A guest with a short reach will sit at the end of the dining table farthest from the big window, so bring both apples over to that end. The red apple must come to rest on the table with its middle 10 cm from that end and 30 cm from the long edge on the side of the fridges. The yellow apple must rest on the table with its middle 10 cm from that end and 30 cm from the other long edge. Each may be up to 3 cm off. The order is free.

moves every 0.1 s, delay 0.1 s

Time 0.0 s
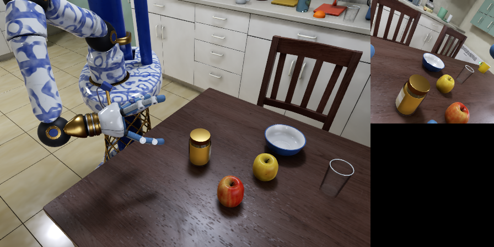C538 R475607390591507540540503408142t500418647i571541647m429541647e402537412

hold
R507501498499502502500t500506500i495497500m505497500
R518503494498504505500t500512500i490494500m510494500
R528505493497506508500t500511500i490494500m510494500
R535507493495509511500t500507502i491495503m509495503
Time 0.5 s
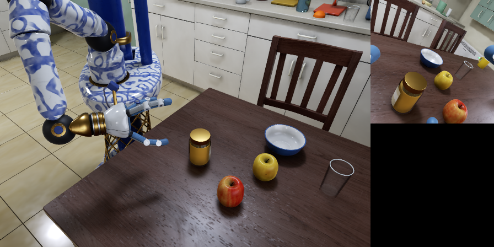C538 R482608388593514535535503406126t500429647i562535647m438535647e406535413

R538507494494511513500t500496500i500500499m500500499
R538507497494512514500t500499499i500500499m500500499
R536507499494512515500
R534507501494512515500t500505500i495497500m505497500
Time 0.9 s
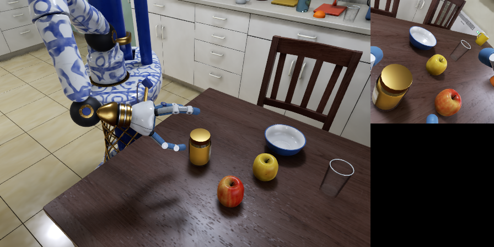C538 R499612386592536518519500402123t500429647i560534647m440534647e415526419

R532506502494512514500t500516501i480488501m520488501
R532506503494512514500t500501500i501501500m499501500
R532507505494512515500
R532508505494512515500
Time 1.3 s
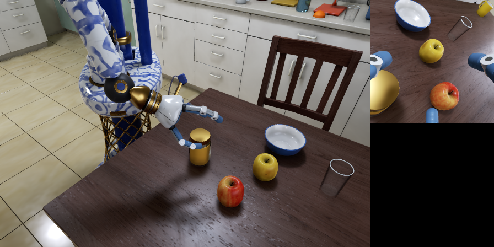C538 R513616386583555498502494400113t500434647i555532648m445532648e425519427

R533508506494512514500
R533508507494512514500
R534509508494512515500
R535512510494512515500
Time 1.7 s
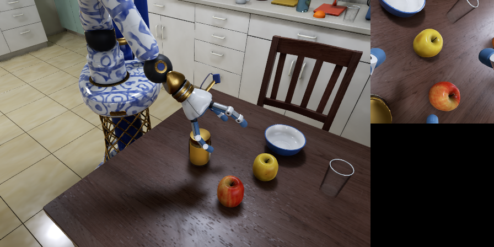C538 R527621388567571479487484402122t500431647i559535647m440535647e438517433

R537516511494512514500
R541517511494512514500
R538518507495509511500
R529520501497505506500
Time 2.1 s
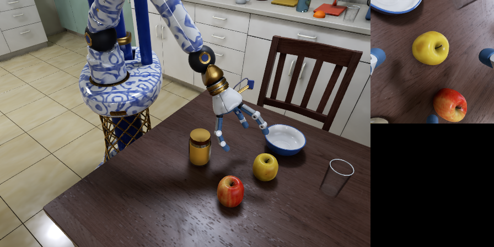C538 R543630392548580465477473407122t500431647i560535647m440535647e463522445

R518516498
R507507498499501501500
hold
hold
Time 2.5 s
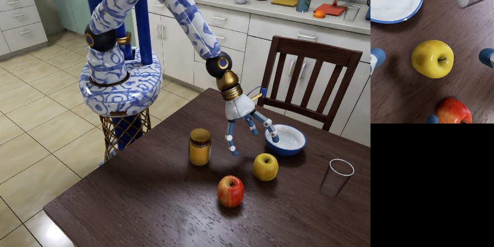C538 R547634392545581462475471408122t500431647i560535647m440535647e468526446

R501501500t500501500
R503507497t500505500i497498500m504498500
R505515493500500499500
R509523488t500504500i496498500m504498500
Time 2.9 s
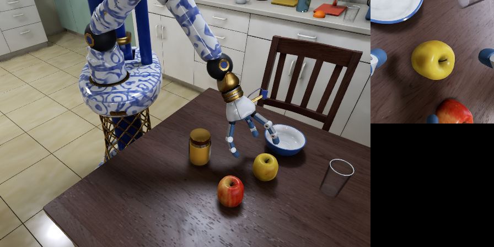C538 R548636391545581462475471408118t500434647i558534647m442534647e470527445

R513527487t500502500i496498500m504498500
R513527487i496498500m504497500
R512524489t500502500i496497500
R510518491t500503500i496497500m504497500
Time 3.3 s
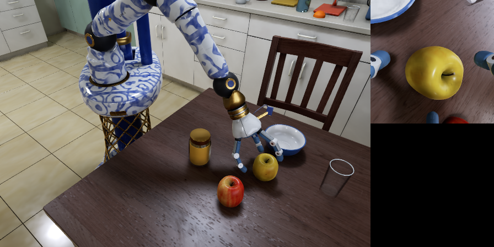C538 R553648385545581463475471408109t500437647i554532647m447531647e476538441

R507512493t500503500i496497500m504498500
R504506496t500503500i496498500m504498500
Rt500503500i496498500m504498500
Rt500503500i496498500m504498500
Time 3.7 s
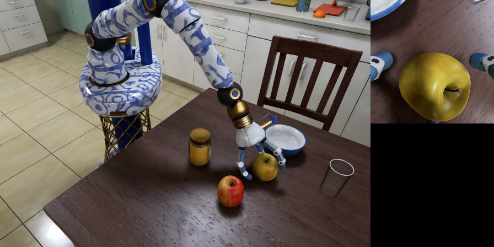C538 R556653383545581462475471408100t500440647i549528647m451528647e479544438

Rt500504500i496498500m504498500
Rt500504500i496498500m504497500
Rt500504500i496497500m504497500
Rt500503500i496497500m504497500
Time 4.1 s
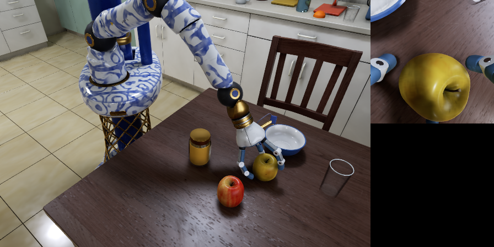C538 R556653383545581462475471408089t500445647i544526647m456525647e479544438

Rt500503500i496497500m504498500
Rt500504500i496498500m504498500
Rt500505500i496498500m504498500
Rt500505500i499500500m504498500
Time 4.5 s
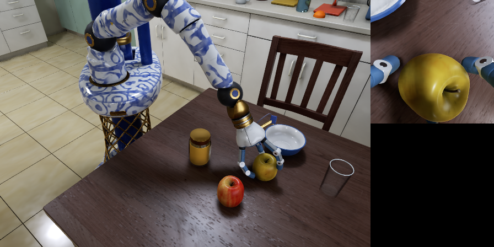C538 R556653383546581462475471408081t500449647i541523647m460523647e479544438

Rt500505500m504498500
Rt500505500i501501500m504498500
Rt500505500m500501500
Rt500505500m499501500
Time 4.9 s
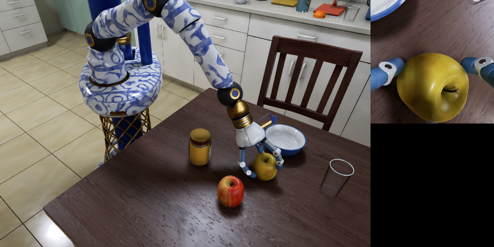C538 R556653383545581462475471408074t500455647i541523647m463522647e479544438

Rt500505499i492496499m508495498
Rt500510498i484491497m517489496
Rt500515497i478487495m523486493
Rt500515497
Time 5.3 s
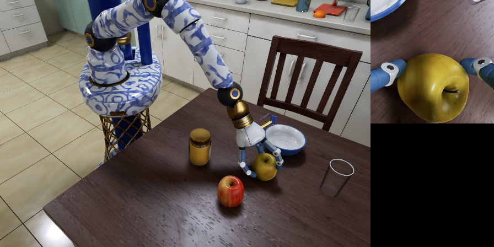C538 R556653383545581462475471408070t500457646i539522646m464521646e479544438

Ri480490495
hold
hold
R499493501
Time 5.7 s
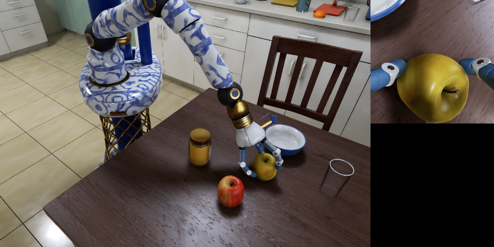C538 R556653383545581462475471408069t500457647i538522646m464521646e479544438

R499485503
R497476509500501500500e494481511
R493470515500502500500e493474519
R492473520500503500500e493475521
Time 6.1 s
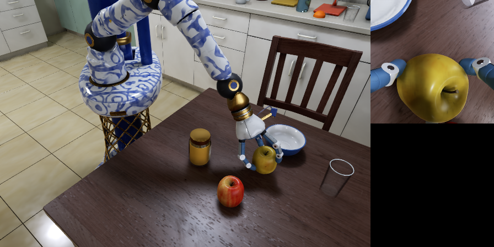C538 R555643387545581462474471408069t500457647i538522646m464520646e476536443

R491482519500504501500
R494491512
R498497504
R500499500
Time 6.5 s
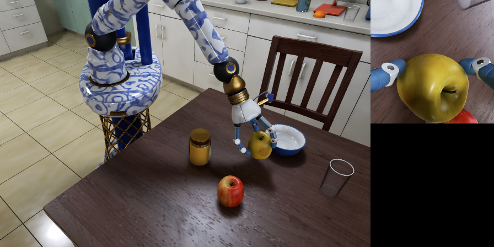C538 R552638392543581460471471409069t500457647i538522646m464520646e475531448

Ri480492495
hold
hold
hold
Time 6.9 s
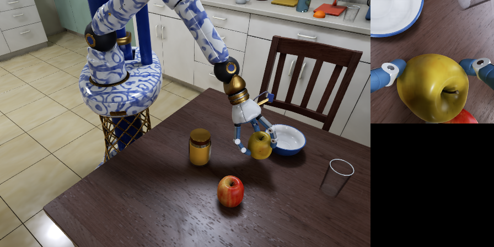C538 R552638392543581460471471409069t500457647i538522646m464520646e475531448

Rm521489494e497500495
Re495500491
Re494500490
R496496506500502500500e494495498
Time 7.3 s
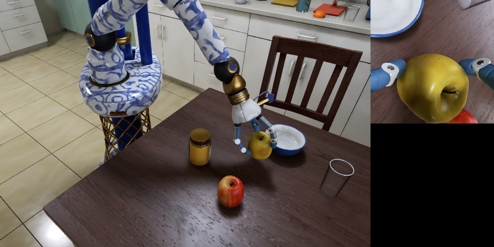C538 R552639392543581460471471409069t500457647i538522646m464520646e473531445

R492492516501503500500e495489511
R485490527501505500500e497482526
R479490536501508500500
R475492540501510501500
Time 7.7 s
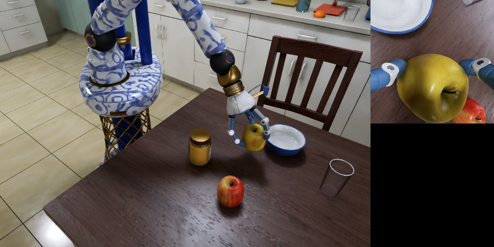C538 R546635402540581458464472411069t500457647i538522646m463520646e472524456

R471495542501511502500
R469498541501511502500
R467500539501511501500
R465503538502512501500
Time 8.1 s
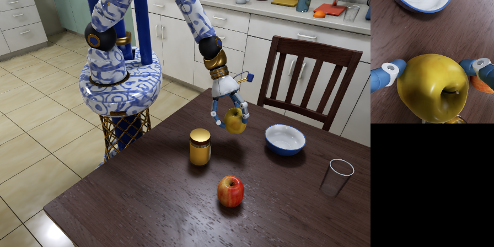C538 R533633420532582453450472418069t500457647i538522646m463520646e467516470

R464506537502512502500
R463509534501511502500e493494520
R462512533501510502500e495496520
R462514530502510502500e497498516
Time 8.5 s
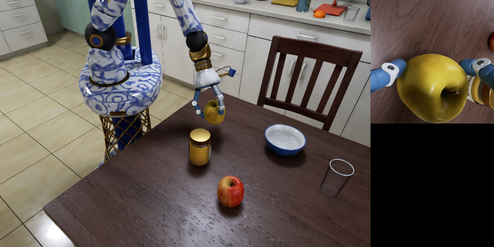C538 R519636434524583450439473426069t500457647i538522646m463520646e464513477

R463517526502509502500e501501514
R467520522501507501500e507505512
R472522517500506501500
R480522511
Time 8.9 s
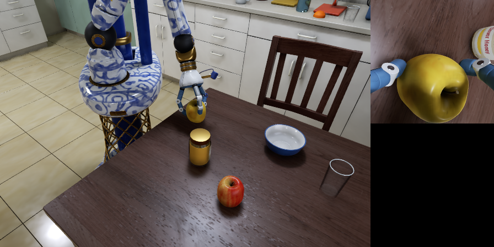C538 R503644444517584449431474433069t500457647i538522646m463520646e464514484

R487521507501501501500
R493517504
R496512501
R498506500
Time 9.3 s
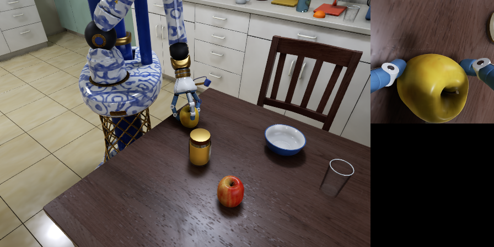C538 R498652447515585449429473434069t500458646i538522646m464521646e472519486

R499504500
Rm521487493
hold
Rt499513497i483492497m519488494
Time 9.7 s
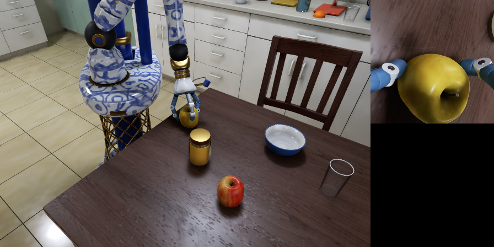C538 R498652447515584449429473435069t500458646i538523646m465521646e472520487

Rt500506499i492496499m509495498
R500501498t500499500i500500501m500500501
R500500498i501500500m499500500
Rt500498500i501501500m498500500
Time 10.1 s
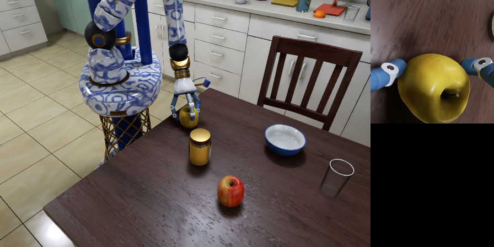C538 R498652447515585449429473434072t500456646i540523646m463522647e472519486

Rt500498500i501501500m498501500
Rt500496500i503502500m497502500
Rt500491500i508504500m491505500
Rt500487500i512506500m487507500
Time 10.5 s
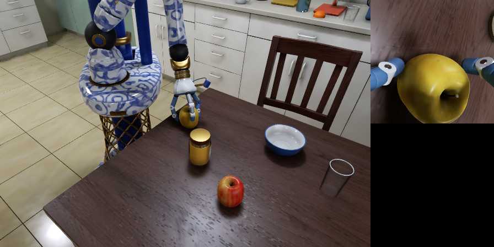C538 R498653447515585449429473434081t500451646i543525646m459524647e472519486

R500498501t500499500i501500500m497501499
R499489504t500498500i502501500m497501499
R499478507t500494500i505503500m495503500
R502465504t500486500i512507500m488507500
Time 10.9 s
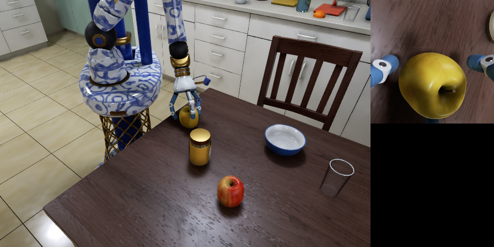C538 R498648449515585449429473434095t500445647i549528646m452528646e467516487

R506456498500499500500t500488500m489506500
R509453488499496500500
R512455479499495500500i502501500
R514460470499494500500
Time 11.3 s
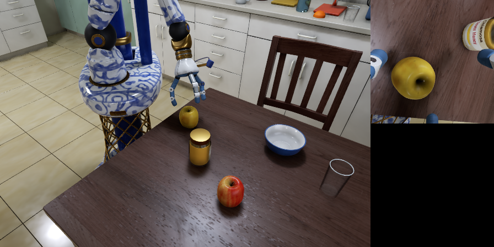C538 R502628444518585450432474431118t500433647i558534646m442533646e448505481

R515465464499493500500
R514471459499493500500
R513477455499492500500
R512483452499492500500
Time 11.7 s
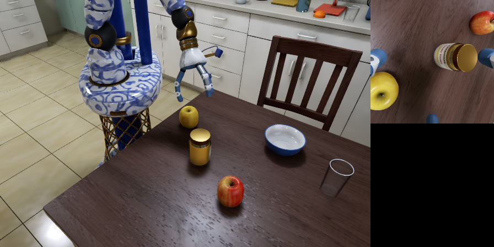C538 R508616429523585452439474425119t500433647i559534646m442534646e441503477

R510488450499492500500
R509495449499491500500
R508501449499491499500
R506507449499492499500
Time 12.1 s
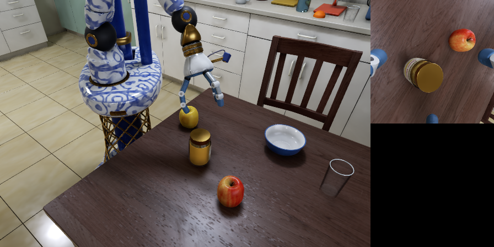C538 R513612404529584455450473418119t500433647i559534646m442534646e444505466

R505512450499492500500
R505518452499492500500
R505524454499493499500
R506529458499494499500
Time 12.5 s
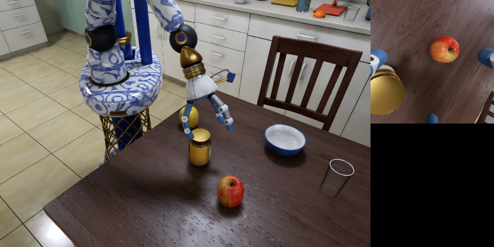C538 R515619385533584457458473413119t500433647i559534646m442534646e447510453

R507532463499495499500
R508530473499496500500
R508525483
R506515493
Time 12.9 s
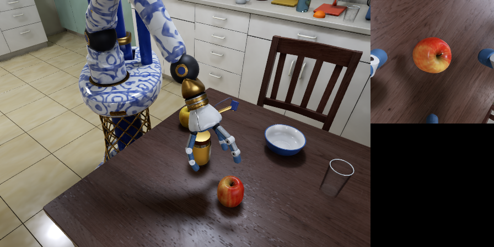C538 R518632370536584459464472411119t500433647i559534646m442534646e451521436

hold
R500500501
hold
R501502500t500505500i497498500m503498500
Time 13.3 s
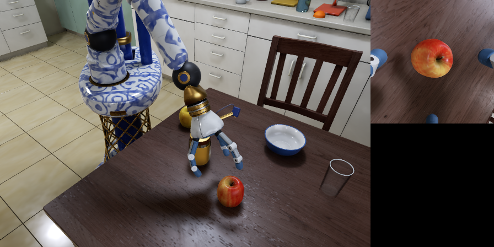C538 R519634369537584459464472411119t500433647i559534646m442534646e454524434

R502508498t500507500i495497500m505497500
R504515494500500499500i495497500
R508523490t500502500i495497500m505497500
R510527488i495497500m505497500
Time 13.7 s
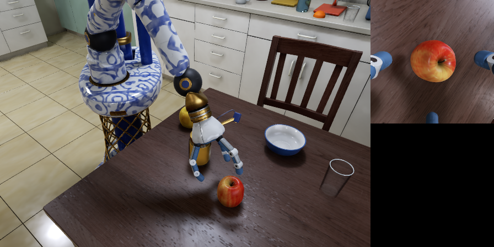C538 R521639367537583459464472411108t500439647i554531646m446531646e456526433

R511527488t500501500i495497500m505497500
R510524488500500499500t500502500i495497500m505497500
R508518490t500503500i495497500m505497500
R505512493t500504500i495497500m505497500
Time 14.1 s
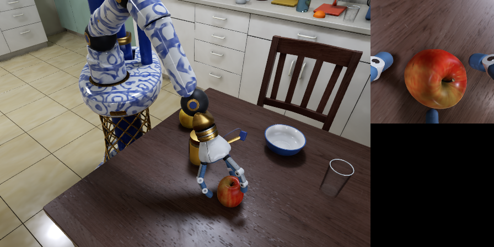C538 R526651362538583459464473411098t500440647i548528646m452528646e462537427

R503506497t500504500i495497500m505497500
Rt500504500i495497500m505497500
Rt500504500i495497500m505498500
Rt500504500i495498500m505498500
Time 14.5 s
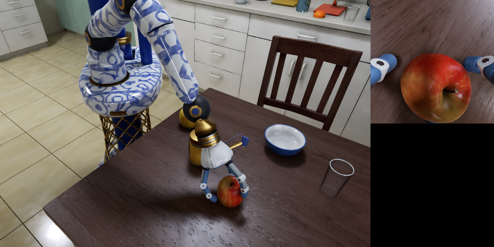C538 R527653361538583459464473411085t500446647i542524646m458524646e464540425

R500500500t500504500i495498500m504498500
Rt500505500i500500501m504497500
Rt500505500i501500500m500499500
Rt500505500
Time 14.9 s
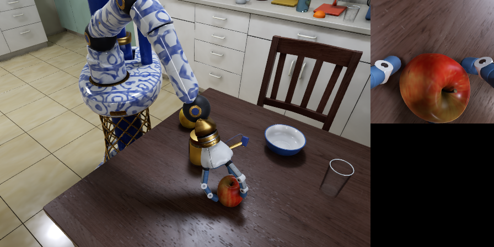C538 R527653361538583459464473411078t500450647i541523647m461522646e464540425

Rt500505500m499501500
Rt500505500
Rt500505500
Rt500501500i498500500m501499500
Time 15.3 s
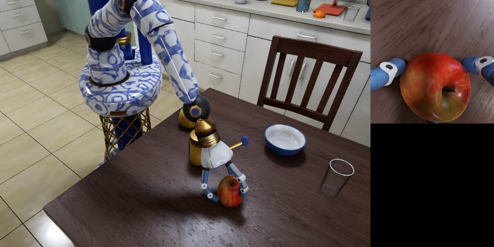C538 R527653361538583459464473411075t500456647i542524646m460523646e464540425

Rt500506499i490495499m509495499
Rt500512498i483490497m517490497
Rt500516496i479487495m521488495
hold
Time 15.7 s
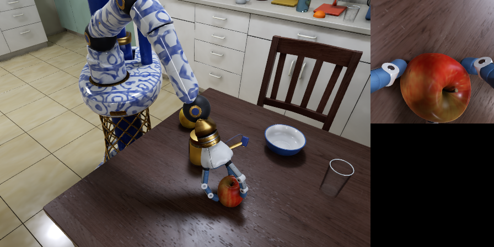C538 R527653361538583459464473411071t500458647i540522646m463521646e464540425

Ri480489495
hold
hold
R499493500
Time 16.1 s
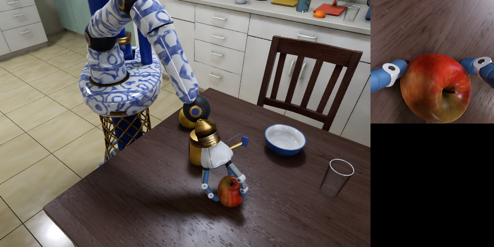C538 R527653361538583459464473411070t500459646i539522646m463521646e464540425

R498486500
R495478500500499500500
R493472501e480483500
R490472501500498500500e479483501
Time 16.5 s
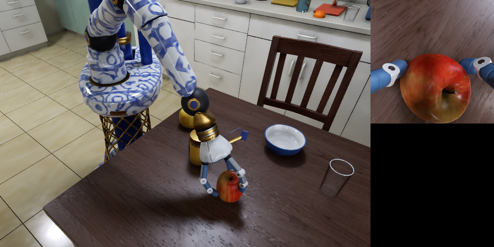C538 R525644361538583459464473411070t500459646i539522646m463521646e458534425

R489479502
R493488500500499500500
hold
R500499500
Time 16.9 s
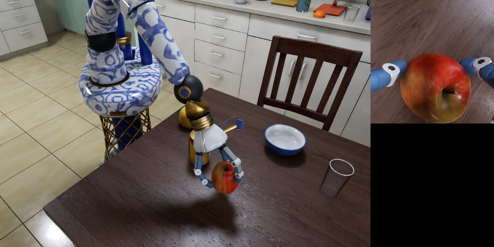C538 R522639361539583460466472410070t500459646i539522646m463521646e453530426

hold
R498498501
R491492502501498500500
R482486503501497501500
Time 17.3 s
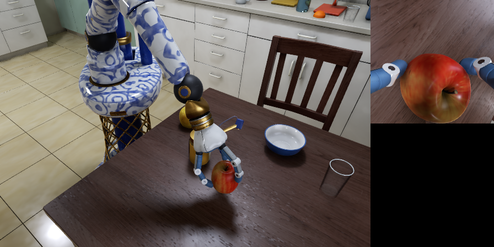C538 R520637361539583461467473409070t500459646i539522646m463521646e450529425

R470482506500495501500
R462483510500494501500
R456487513501493501500
R454493515501492501500
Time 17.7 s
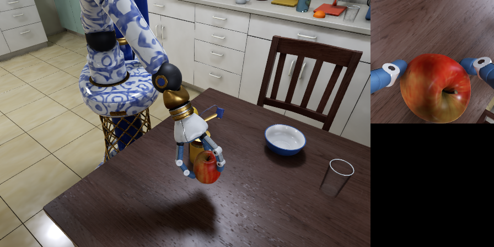C538 R505631365541584465475473407070t500459646i539522646m463521646e433522426

R453498518501491501500
R454502521501491501500
R455506523501492502500
R457510525502492502500
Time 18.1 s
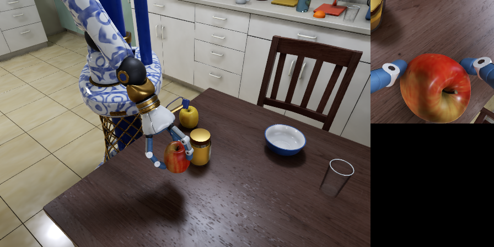C538 R484631374543585470488473404070t500459646i539522646m463521646e413519428

R460513527502492501500
R461516528501492501500
R465520529501493501500
R470522528501494501500
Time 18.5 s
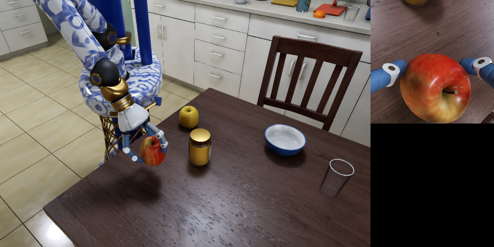C538 R468638387546586477499474403070t500459646i539522646m463521646e399519431

R476524524501495501500
R483524519501497501500e509503492
R490523513501498501500e514505488
R494520508i482488496
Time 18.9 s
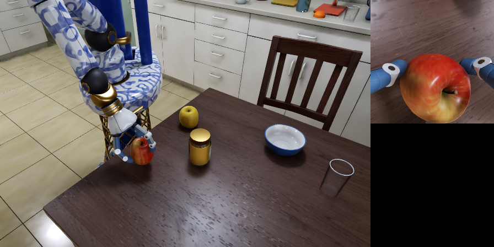C538 R460647395546586479504475403070t500459646i539522646m463521646e400519429

R497515504
R499509502
R499504500
R500502500
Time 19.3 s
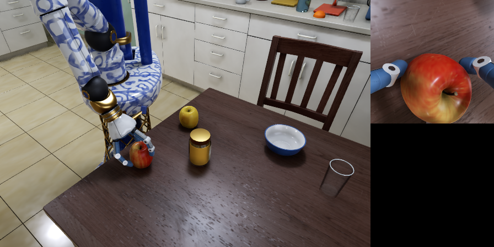C538 R459653397546586480505475403069t500459646i539521646m463522646e406522425

hold
Rt500513497i481491496m519487494
Rt500510498i485493497m514490496
R500500500t500503499i495497499m505497499
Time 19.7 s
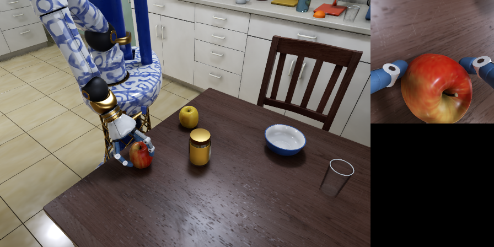C538 R458653397546586480505475403069t500459646i539521646m463522646e406522425

R500499500t500499500i501500500m500501500
Rt500499500m499501500
Rt500498500i501501500m499501500
Rt500498500i502501500m499501500
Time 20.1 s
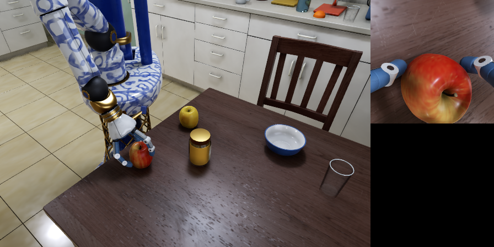C538 R458653397546587480505475403073t500457646i541522646m461523647e406522425

Rt500493500i505503500m496502500
Rt500488500i509506500m490505500
R500499500t500486500i510508500m488506500
R497493501i506505500
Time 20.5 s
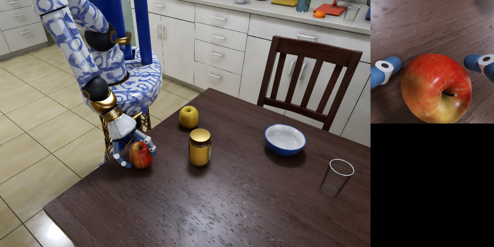C538 R458653397546587480505475403094t500446646i549527646m453528647e406522425

R493486503
R488477506
R486470508m499500500
R485465507501500500500e425508537
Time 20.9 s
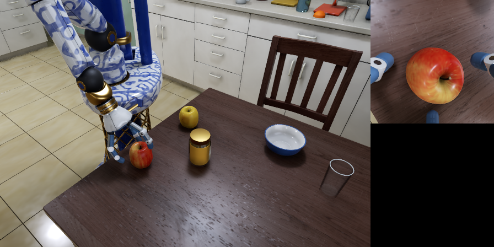C538 R455645399546587480505475403102t500441646i551529646m449530647e399518431

R485462505501500501500e425517538
R489465503500500500500e446515534
R495474502e467511524
R498486501e482507513
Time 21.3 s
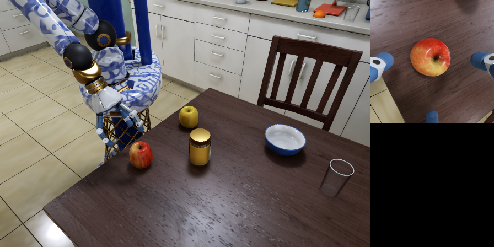C538 R449628401545587480505475403102t500441646i551529646m448530647e370523449

R499495500e493504504
R501499500500500499500e497502500
Re498501499
hold
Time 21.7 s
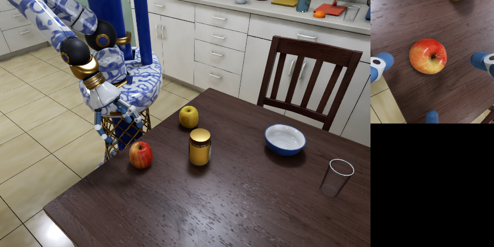C538 R449627401545587480504475403102t500441646i551529646m448530647e368523450

hold
hold
hold
hold
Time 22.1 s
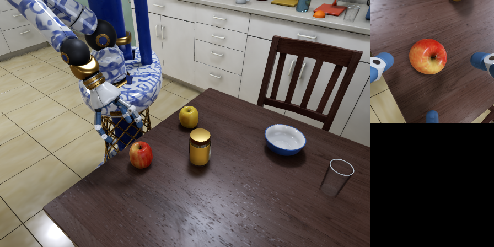C538 R449627401546587480504475403102t500441646i551529646m448530647e368524450

hold
hold
hold
hold
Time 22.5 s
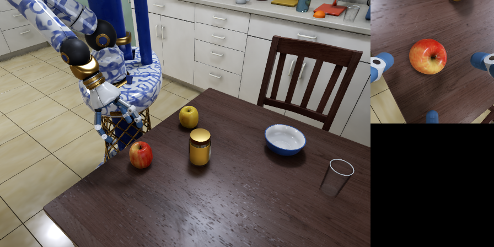C538 R449627401546587480504475403102t500441646i551529646m448530647e368524450

hold
hold
hold
hold
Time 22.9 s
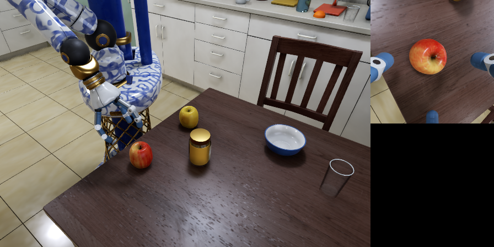C538 R449627401546587480504475403102t500441646i551529646m448530647e368524450

hold
hold
hold
hold
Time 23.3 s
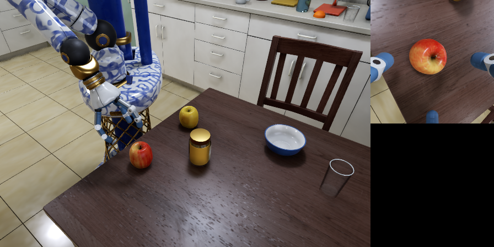C538 R449627401546587480504475403102t500441646i551529646m448530647e368524450

done
